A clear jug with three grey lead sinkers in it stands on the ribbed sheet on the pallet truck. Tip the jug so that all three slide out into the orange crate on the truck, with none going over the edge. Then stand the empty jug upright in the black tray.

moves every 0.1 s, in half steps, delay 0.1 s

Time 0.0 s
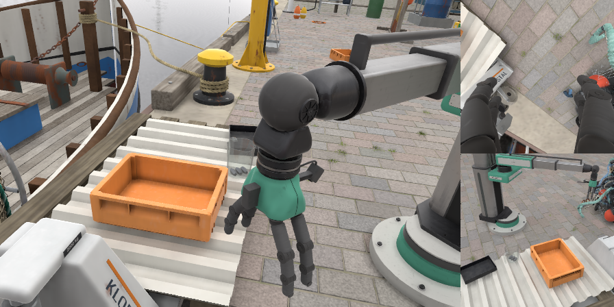C528 R517599352500600500557500418126t518426647i518574647m482574647r482426647e537537367

hold
R500506500
R500518500e500518500
R500536500e500532500
R500548500e500542500
R500556500e500546500
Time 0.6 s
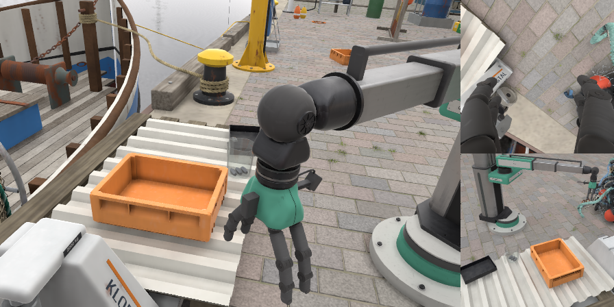C528 R518604352500600500557500418126t518426647i518574647m482574647r482426647e537541367

R500558500e500544500
R500554500e500544500
R500544500e500544500
R500526500e500526500
hold
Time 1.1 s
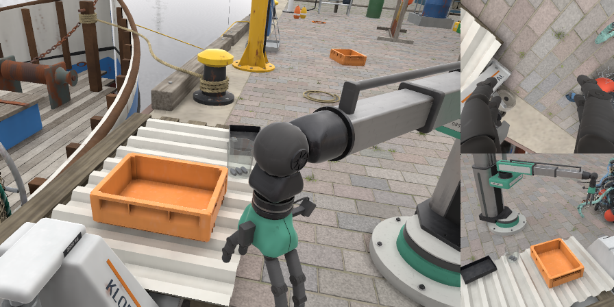C528 R518616352500600500557500418126t518426647i518574647m482574647r482426647e538554367

hold
R502500514497506500500
R505500531496512498500
R508500555493518498500
R511498572490526498500
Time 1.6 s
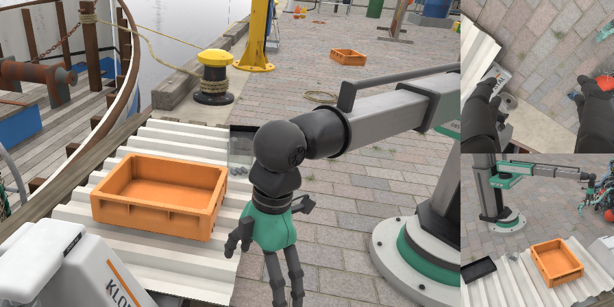C528 R518616356501600498552498415126t518426647i518574647m482574647r482426647e538555371

R514498591486534497500
R516498601483538497500
R517496608483540497500
R517494608485542495500
R517494611485542495500
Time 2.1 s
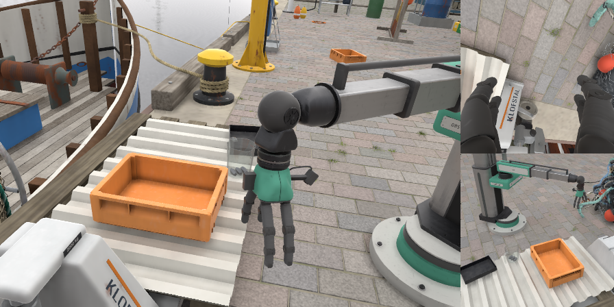C528 R522615382500599483520483403126t518426647i518574647m482574647r482426647e543555401

R517492611485542495500
R517492608485544495500
R517492608485544495500
R517490608483544494500
R517490608483544494500
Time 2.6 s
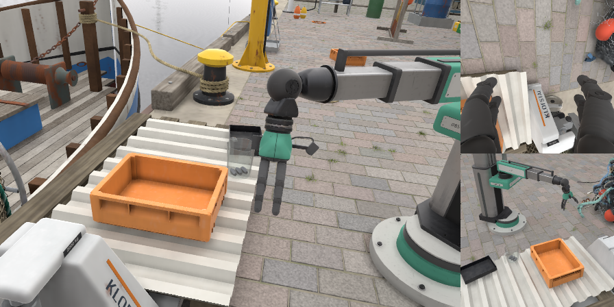C528 R527613412495595469479469407126t518426647i518574647m482574647r482426647e552555436

R517488608483546494500
R520488608483546494500
R520488608482546495500
R518486607482546495500
R518484607482546495500
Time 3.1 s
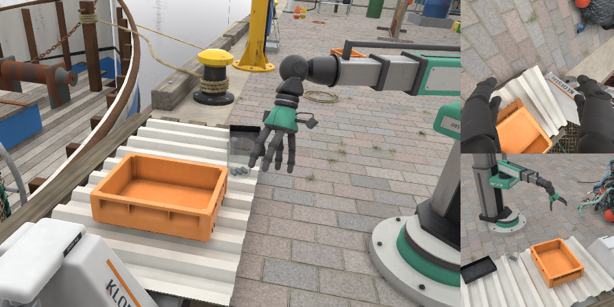C528 R531609442484589457441456432126t518426647i518574647m482574647r482426647e565555468

R518484607480546494500
R518484607480548494500
R517484605479548495500
R518482607479546495500
R518482607480546497500
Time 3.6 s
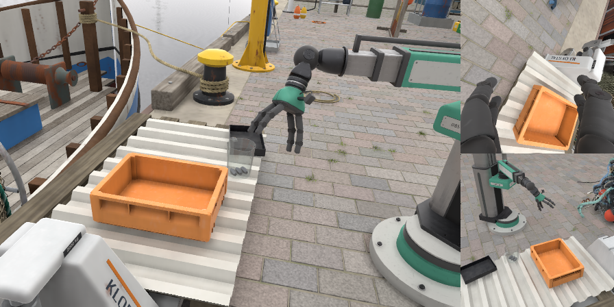C528 R536604471467581451417451475126t518426647i518574647m482574647r482426647e579555496

R520482605479548498500
R518480604477548497500
R517480605476546498500
R518480607476546498500
R520480605476544498500
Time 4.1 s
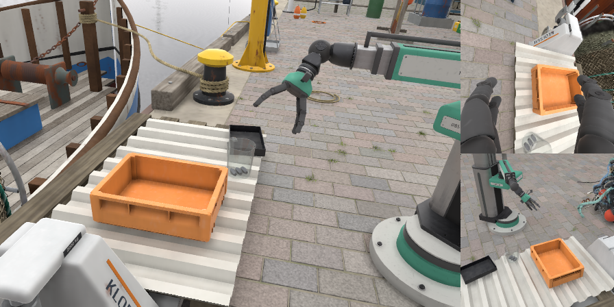C528 R540598501448571453415454524126t518426647i518574647m482574647r482426647e594555520

R517478605475544499500
R517478605473544501500
R518478604474544502500
R518476607474544502500
R518476607473542503500
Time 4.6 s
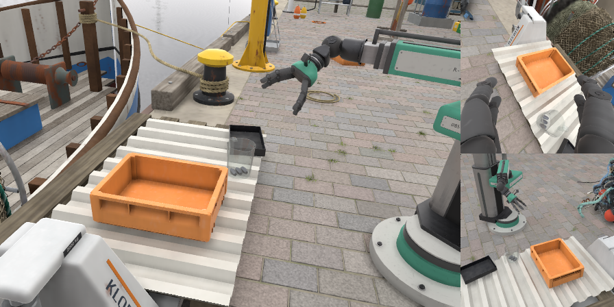C528 R545592530430560462434466567126t518426647i518574647m482574647r482426647e608555539

R518476607473540503500
R517476605472540505500
R517474605470540506500
R517476602473536506500
R516478590476532506500
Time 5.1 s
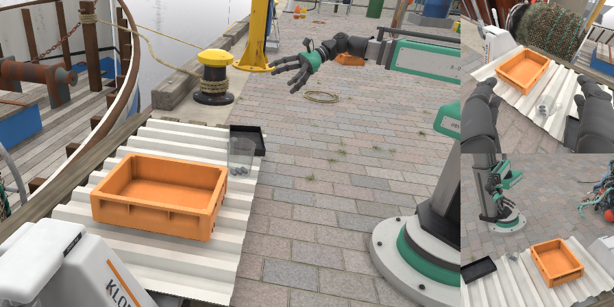C528 R549584560416549476466487593126t518426647i518574647m482574647r482426647e619555557

R511482572480526505500
R507488551486518505500
R505492534491510503500
R502496514496506501500
hold
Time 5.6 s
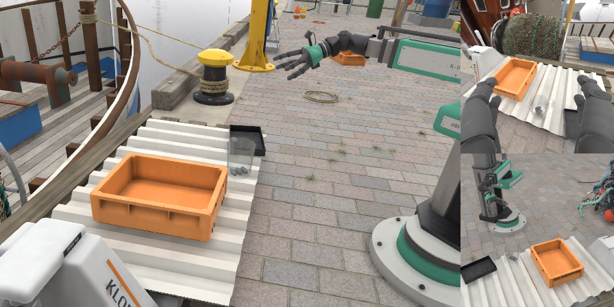C528 R551581576411542485483500599126t518426647i518574647m482574647r482426647e624555567

R501500499
hold
hold
R500504500
R500510500e499510501
R500516500e499516501
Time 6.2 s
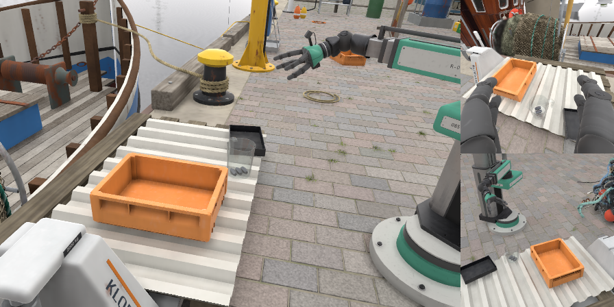C528 R552581576411542486484500599126t518426647i518574647m482574647r482426647e624555567

R500522500e499524501
R500530500e499530501
R500536500e499538501
R500542500e499540501
R500548500e499542501
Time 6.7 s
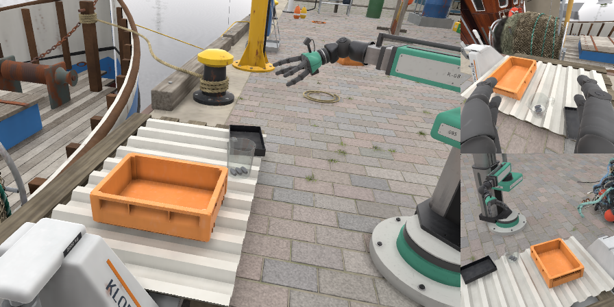C528 R552588576411542486484500599126t518426647i518574647m482574647r482426647e624562567

R500554500e496544501
R500556500e496544501
R500552500e497544503
R500550500e499544501
R500548500e499544501
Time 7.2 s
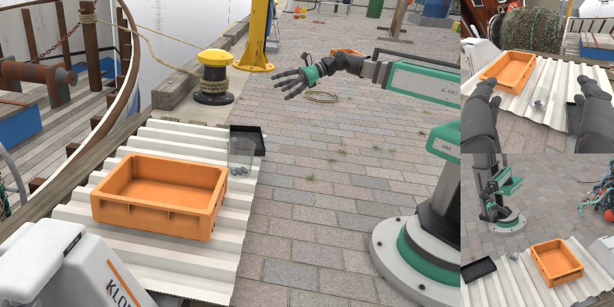C528 R552601576411544486484500599126t518426647i518574647m482574647r482426647e624574567

R500550500e499544501
R500548500e499544501
R500548500e499544501
R500548500e499544501
R500548500e499544501
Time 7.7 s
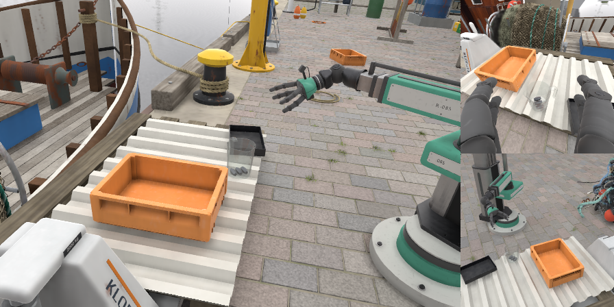C528 R552614576411544486484500599126t518426647i518574647m482574647r482426647e624587567

R500550500e499544501
R500550500e499544501
R500550500e499544501
R500550500e499544501
R500548500e499544501
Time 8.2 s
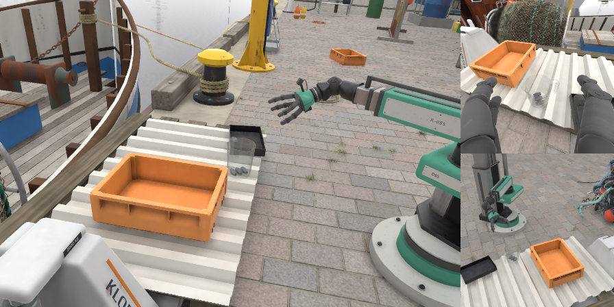C528 R552626576411544486484500599126t518426647i518574647m482574647r482426647e624599567

R500548500e499544501
R500550500e499544501
R500550500e499544501
R500550500e499544501
R500548500e499544501
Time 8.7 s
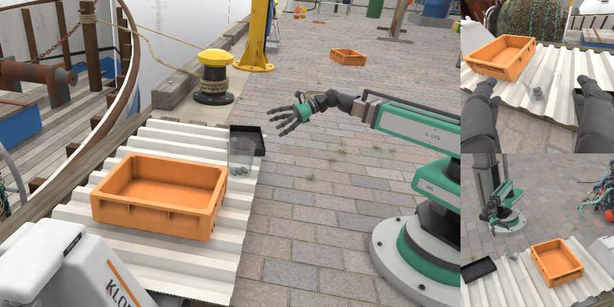C528 R552639576411544486484500599126t518426647i518574647m482574647r482426647e624612567

R500548500e499544501
R500548500e499544501
R500550500e499544501
R500550500e499544501
R500548500e499544501
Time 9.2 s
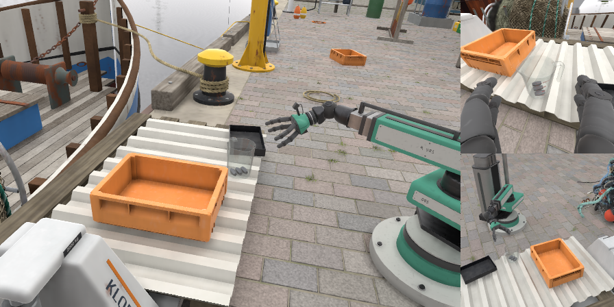C528 R552651576411544486484500599126t518426647i518574647m482574647r482426647e624624567

R500550500e499544501
R500548500e499544501
R500548500e499544501
R500548500e499544501
R500550500e499544501
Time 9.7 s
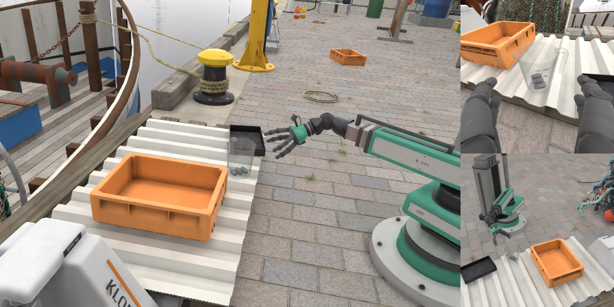C528 R552664576411544486484500599126t518426647i518574647m482574647r482426647e624637567

R500548500e499544501
R500542500e501544501
R500536500e503542503
R500528500e501532501
R500520500e500520503
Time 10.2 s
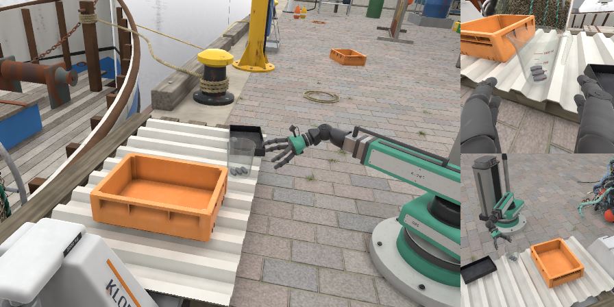C528 R552675576411543486484500599126t518426647i518574647m482574647r482426647e624649567

R500512500e499512501
hold
hold
hold
hold
R489500500
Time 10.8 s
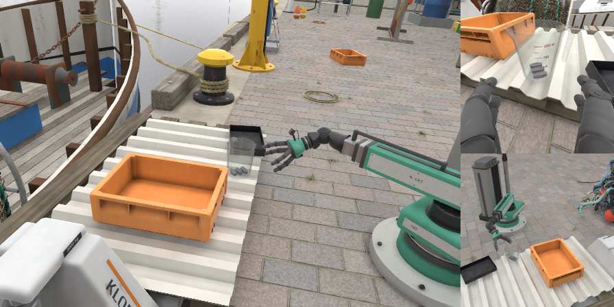C528 R552678576411542486484500599126t518426647i518574647m482574647r482426647e624652567

R475500496
R461500493
R447500490
R434500488
R425500488
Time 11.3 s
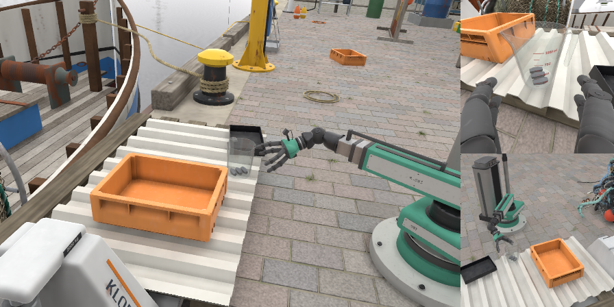C528 R543678574411543486484500599126t518426647i518574647m482574647r482426647e617652566

R428500488
R438500490
R449500490
R461500493
R470498495
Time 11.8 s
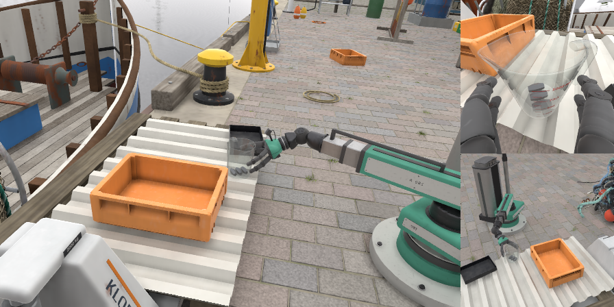C528 R525678571411543486484500599126t518426647i518574647m482574647r482426647e600652565

R479498498
R490500498
R496500498
hold
R500500500
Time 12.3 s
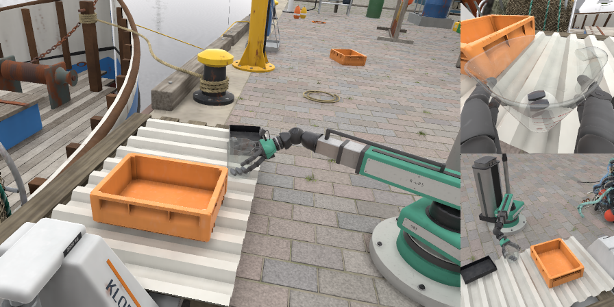C528 R520678570411542486484500599126t518426646i518574647m482574647r482426647e596652564

Ri500496500m500496500r500504500
Ri500495500m500495500r500505500
hold
Ri500496500m500496500r500504500
Ri500496500m500496500r500504500
Ri500496500m500496500r500504500
Ri500496499m500496499r500504499
Ri500501500m500496500r500504500
Rm500501500r500504500
Rm500501500r500505500
hold
Rt500508502i500491502m500491502r500507501
Rt500518504i500476503m500476502r500521502
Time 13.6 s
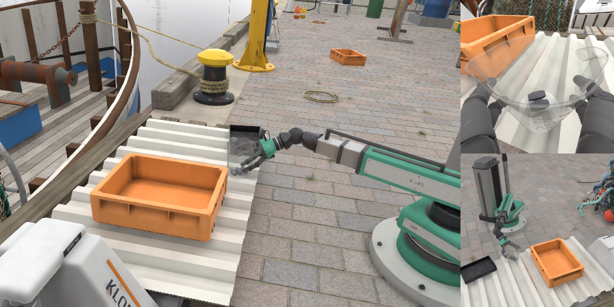C528 R520678570411542486484500599126t518425646i518567647m482565646r482440646e596652564

Rt500526505i500462502m500462501r500536500
Rt500525505i500459501m500459500r500540499
Rt500522504i500458500m500459499
Ri500459501m500458499r500539498
Ri500460501
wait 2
R500490500e500492503
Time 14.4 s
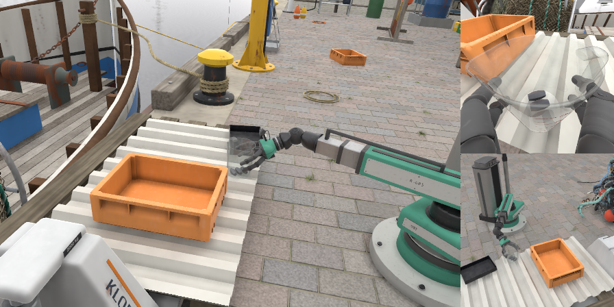C528 R521678570411543486484500599115t518433648i518565647m482563647r482442647e596652564

R500476500e500476503
R500458500e501464501
R500444500e504456502
R501436501e507456502
R501442501e504456502
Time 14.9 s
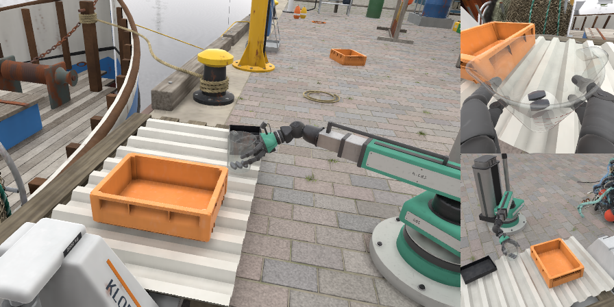C528 R520669570410541486484500599115t518433648i518565647m482563647r482442647e596645564

R501448499e503456500
R501448499e500456500
R500454500e500456500
R500466500e496460501
R500482500
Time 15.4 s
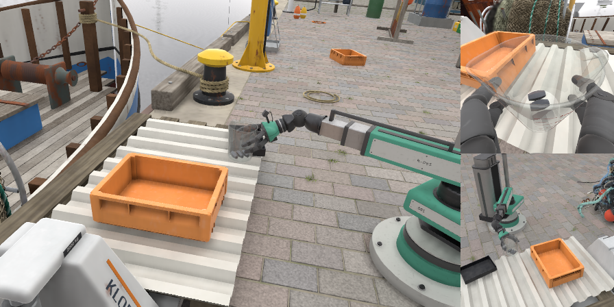C528 R520657570410542486484500599115t518433648i518565647m482563647r482442647e596632565

hold
hold
R489494491500498503500
R476488481500498506500
R458484471500498508500
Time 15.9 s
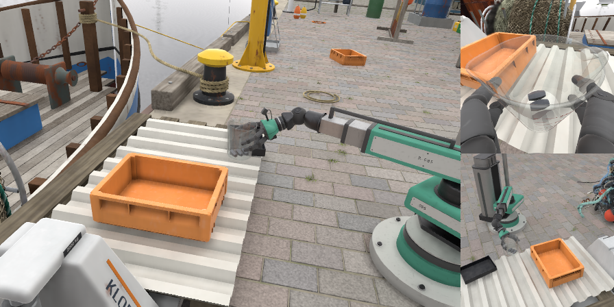C528 R519655569410541485483500599115t518433648i518565647m482563647r482442647e595629564

R443480460498498510500t501520504i500459501
R429472449497498514500
R420466441497496517500
R414462438497496520500
R414462438497496520500
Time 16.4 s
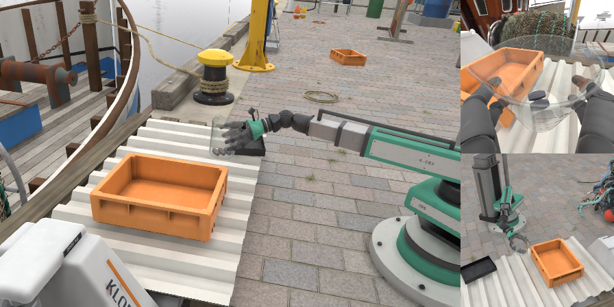C528 R500648556406530482481500598116t519433648i518565647m482563647r482442647e582629556

R415464437497496517500
R413470437497496514500
R413478437498496510500
R411486435498494507500
R411492435504494504500
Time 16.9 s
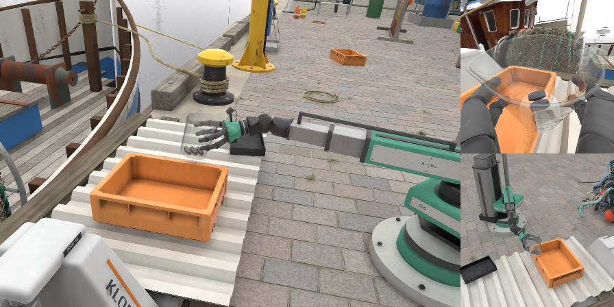C528 R476641538404518478478500597116t519433648i518565647m482563647r482442647e560629544

R411498438511494503500
R414506438521492502500
R418516440530490499500
R425524447542488498500
R435528454551484499500
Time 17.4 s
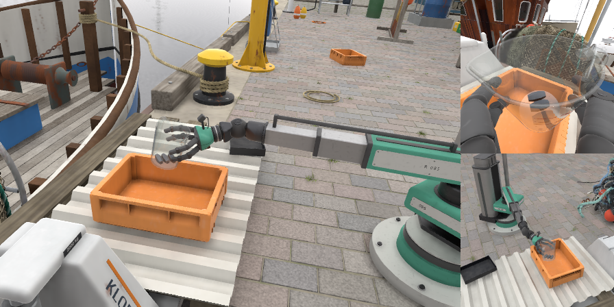C528 R452643521406522474470482594116t519433648i518565647m482562647r482442647e536629532

R447530462554482499500t500519504r500539498
R457528469557480502500
R468524475558480503500
R476522484559478504500
R488518490558476506500
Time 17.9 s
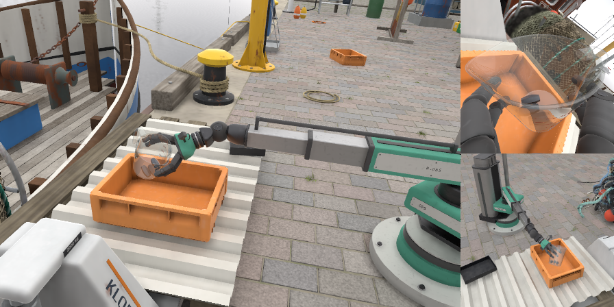C528 R439652512410536474456438565116t519433648i518565647m482562647r482442647e520629524

R495512494555476509500
R499508499555476511500
R500506500556476513500
R500504500555476514500
R501500501552476514500
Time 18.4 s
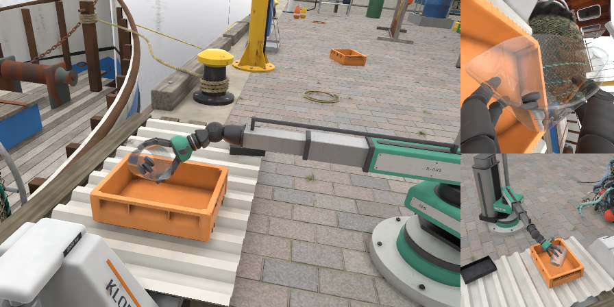C528 R438655511413542474454412513116t519432648i518564647m482562647r482442647e516629522

R501500501549476514500
R500498500546478514500
R500496500543480514500
R503496500539482512500
R503496500535486511500
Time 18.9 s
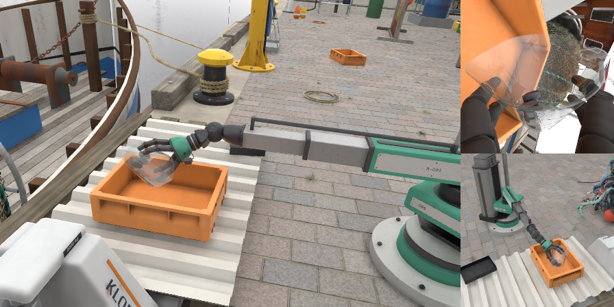C528 R438655511413542474468412466116t519432648i518564647m482562647r482442647e516629522

R500496500532486511500
R500496500529486511500
R501496501527488511500
R501496499525488509500
R501498499525488509500
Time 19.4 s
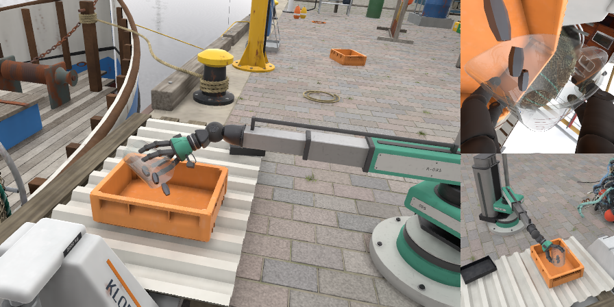C528 R438655511413541474482423439116t519432648i518564647m482562647r482442647e516629522

R501498499525488509500
R500498500524488508500
R500498500524488508500
R501498501524488508500
R501498501520492506500
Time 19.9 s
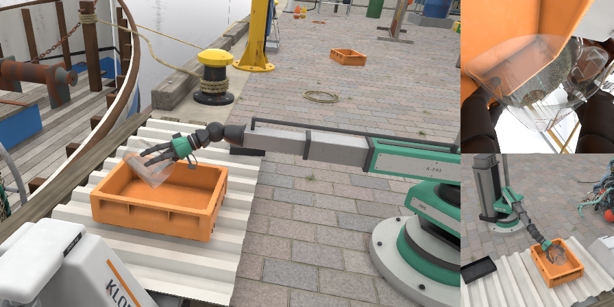C528 R438654511412541474496439421116t519432648i518564647m482562647r482442647e516629522

R500500500515494505500
hold
hold
R500500500493504498500
R500500500482508495500
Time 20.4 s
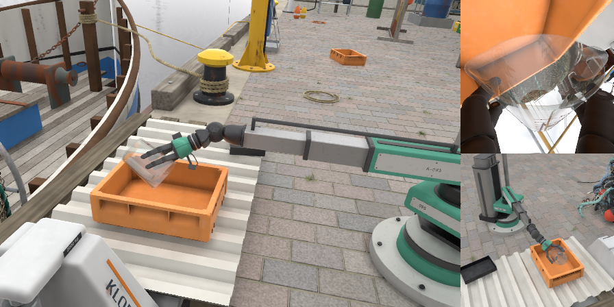C528 R438654511412541474500446416116t519432648i518564647m482562647r482442647e517629522

R500498500471512492500t500519504i500459501r500541498
R500498500462518489500
R500498500452522487500
R500498500445524486500
R500496500442526486500
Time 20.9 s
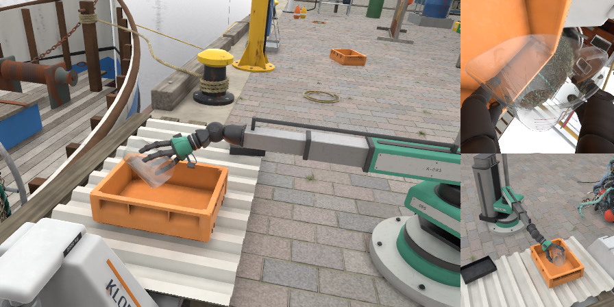C528 R438654511412540474482422441116t518432648i518564647m482562647r482442647e517629522

R500494500440526486500
R501490501438526487500
R504486504438526490500
R508484512437526491500
R514480520435524493500
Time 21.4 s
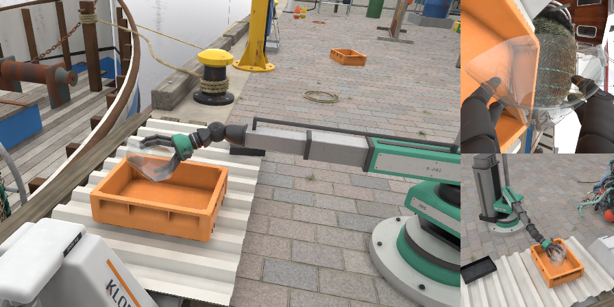C528 R439652511411536474463407499116t518432648i518564647m482562647r482442647e518629523

R520476530435522495500
R529474539435522495500
R534472548434522497500
R537470553435520498500
R541472561436518497500
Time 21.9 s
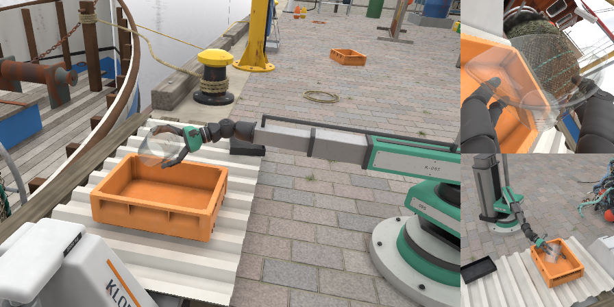C528 R446645522407525474464429561116t518432648i518564647m482562647r482442647e526629530

R544476563436516497500
R548482571439516494500
R553492576445514491500
R557504584452514487500
R561516588461512485500
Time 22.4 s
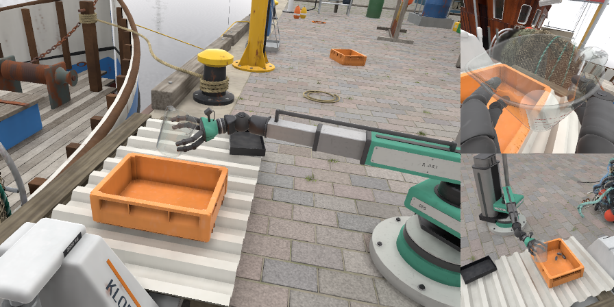C528 R459640541404517477473477594116t518432648i518564647m482562647r482442647e540629545

R563526592472512482500
R564530594482510481500t500518504i500458501
R564530594492508480500
R564530594499506482500
R564528594502506484500
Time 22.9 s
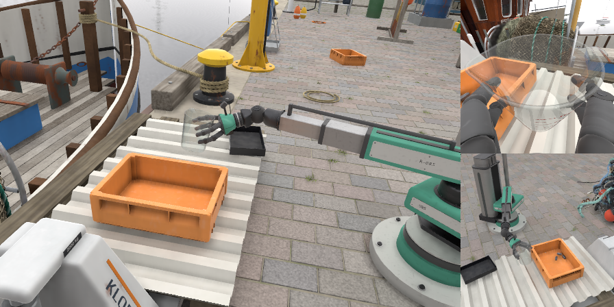C528 R476647567406529482481500598116t518432648i518564647m482562647r482442647e555630564

R565528595502506487500
R565524598503506489500
R565520598503506492500
R567516597502506493500
R568512598502506493500
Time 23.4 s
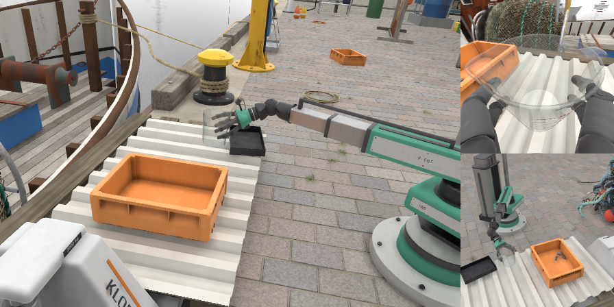C528 R494654594409539487486500599116t518432648i518564647m482562647r482442647e569630585

R567508599500506494500
R567506599
R567504597500504497500
R568502598501506499500
R567500597501506499500
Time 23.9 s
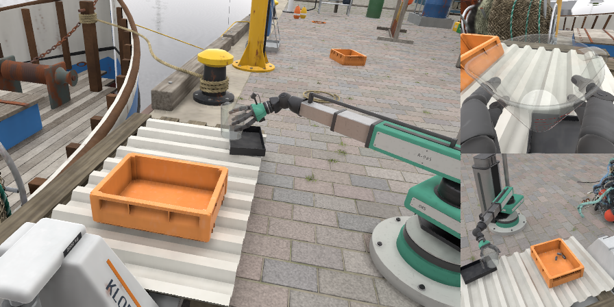C528 R513656621410543491490500600116t518432648i518564647m482562647r482442647e584630606

R564498594500506500500
R554498581500506500500
R545498568
R531498548500502500500
R520498530500502500500
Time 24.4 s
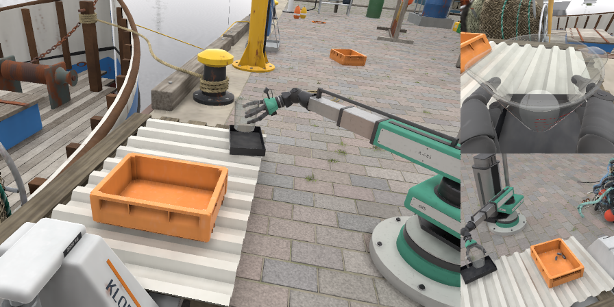C528 R528656644409542495495500600116t518432648i518564647m482562647r482442647e598630625

R510498513
hold
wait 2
R500504500
R500514500e499514499
R500532500e499530499
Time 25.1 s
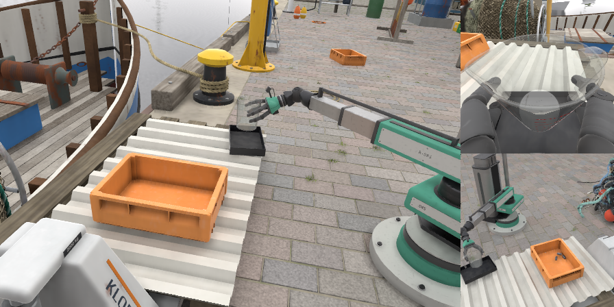C528 R530656646410542496495500600116t518432648i518564647m482562647r482442647e600630629

R500548500e499542499
R500556500e497544500
R500554500e497544500
R500550500e499544499
R500548500e499544499
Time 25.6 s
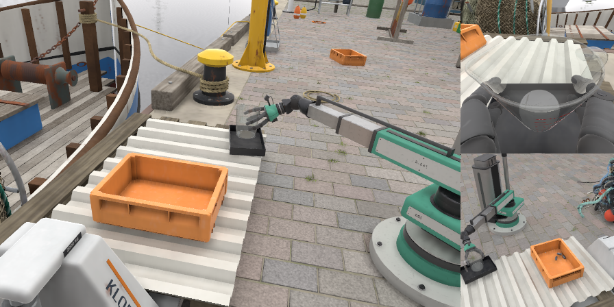C528 R530668646410544496495500600116t518432648i518564647m482562647r482442647e600641629

R500544500e501544499
R500534500e504542499
R500518500e501524499
hold
hold
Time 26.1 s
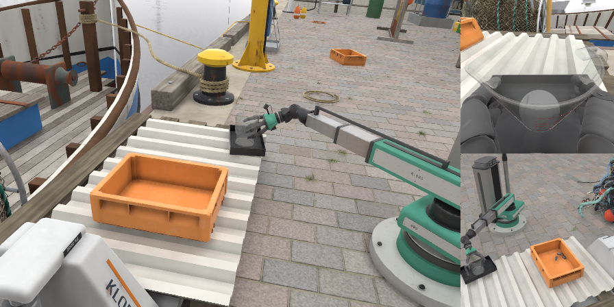C528 R530677646409542496495500600116t518432648i518564647m482562647r482442647e600651629

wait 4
R500502500t501512503i499470503m499471502r499530501
Rt500503501i500491502m500492501r500509501
Rt500499500i500501500m500501500r500499500
Rt500498500i500502500m500502500r500498500
Rt500498500i500503500m500503500r500497500
Rt500497500i500503500m500504500r500495500
Rt500497500i500506500m500508500r500488500
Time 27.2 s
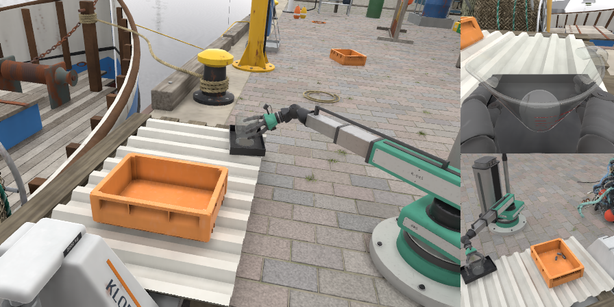C528 R530677646410543496495500600125t519428647i518568647m482566647r482438647e600651628

Rm500507500r500489500
hold
Rt500501500
R503500500
R514500500
R530500502
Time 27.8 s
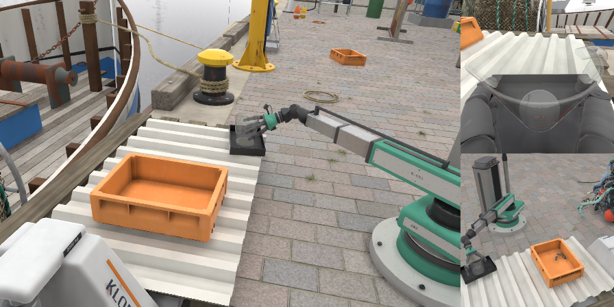C528 R530677646410542496495500600126t519426647i518574647m482574646r482426647e600651629

R549500503
R565498502
R576490502500500506500
R581480504500500511500
R579470502500500517500
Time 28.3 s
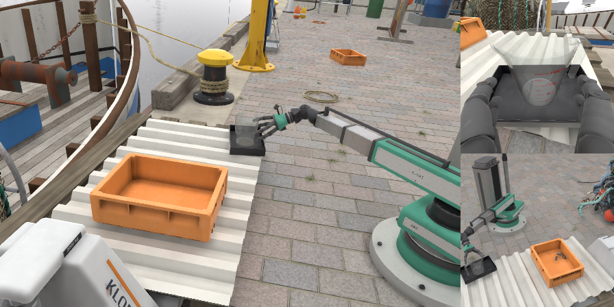C528 R545676647409541496495500600126t519426647i518574647m482574646r482426647e614651628

R574466502498500518500
R566470503500500517500
R558476503501500513500
R542486501500500508500
R525496501
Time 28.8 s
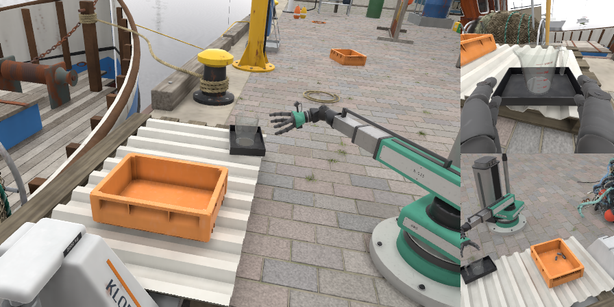C528 R564668648404527496496499600126t519426647i518574647m482574646r482426647e634651628

R511500500
R504500502
hold
hold
hold
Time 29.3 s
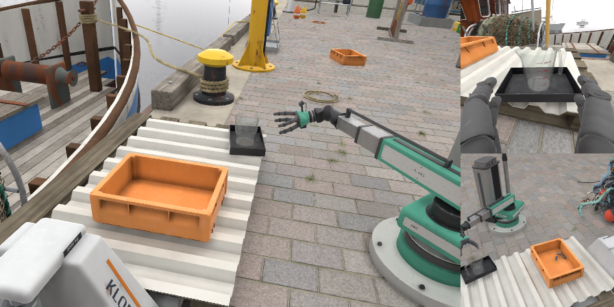C528 R568667648404526496495500600126t519426647i518574647m482574646r482426647e637651628

hold
hold
hold
hold
hold
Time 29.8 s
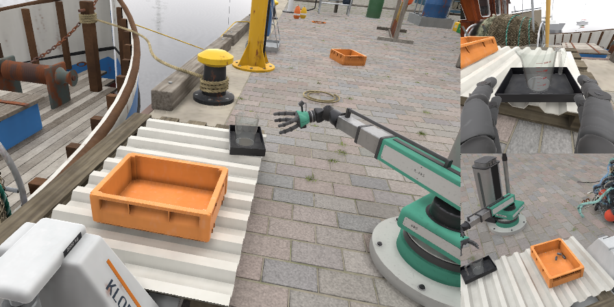C528 R567667648404526496495500600126t519426647i518574647m482574646r482426647e637651628

done
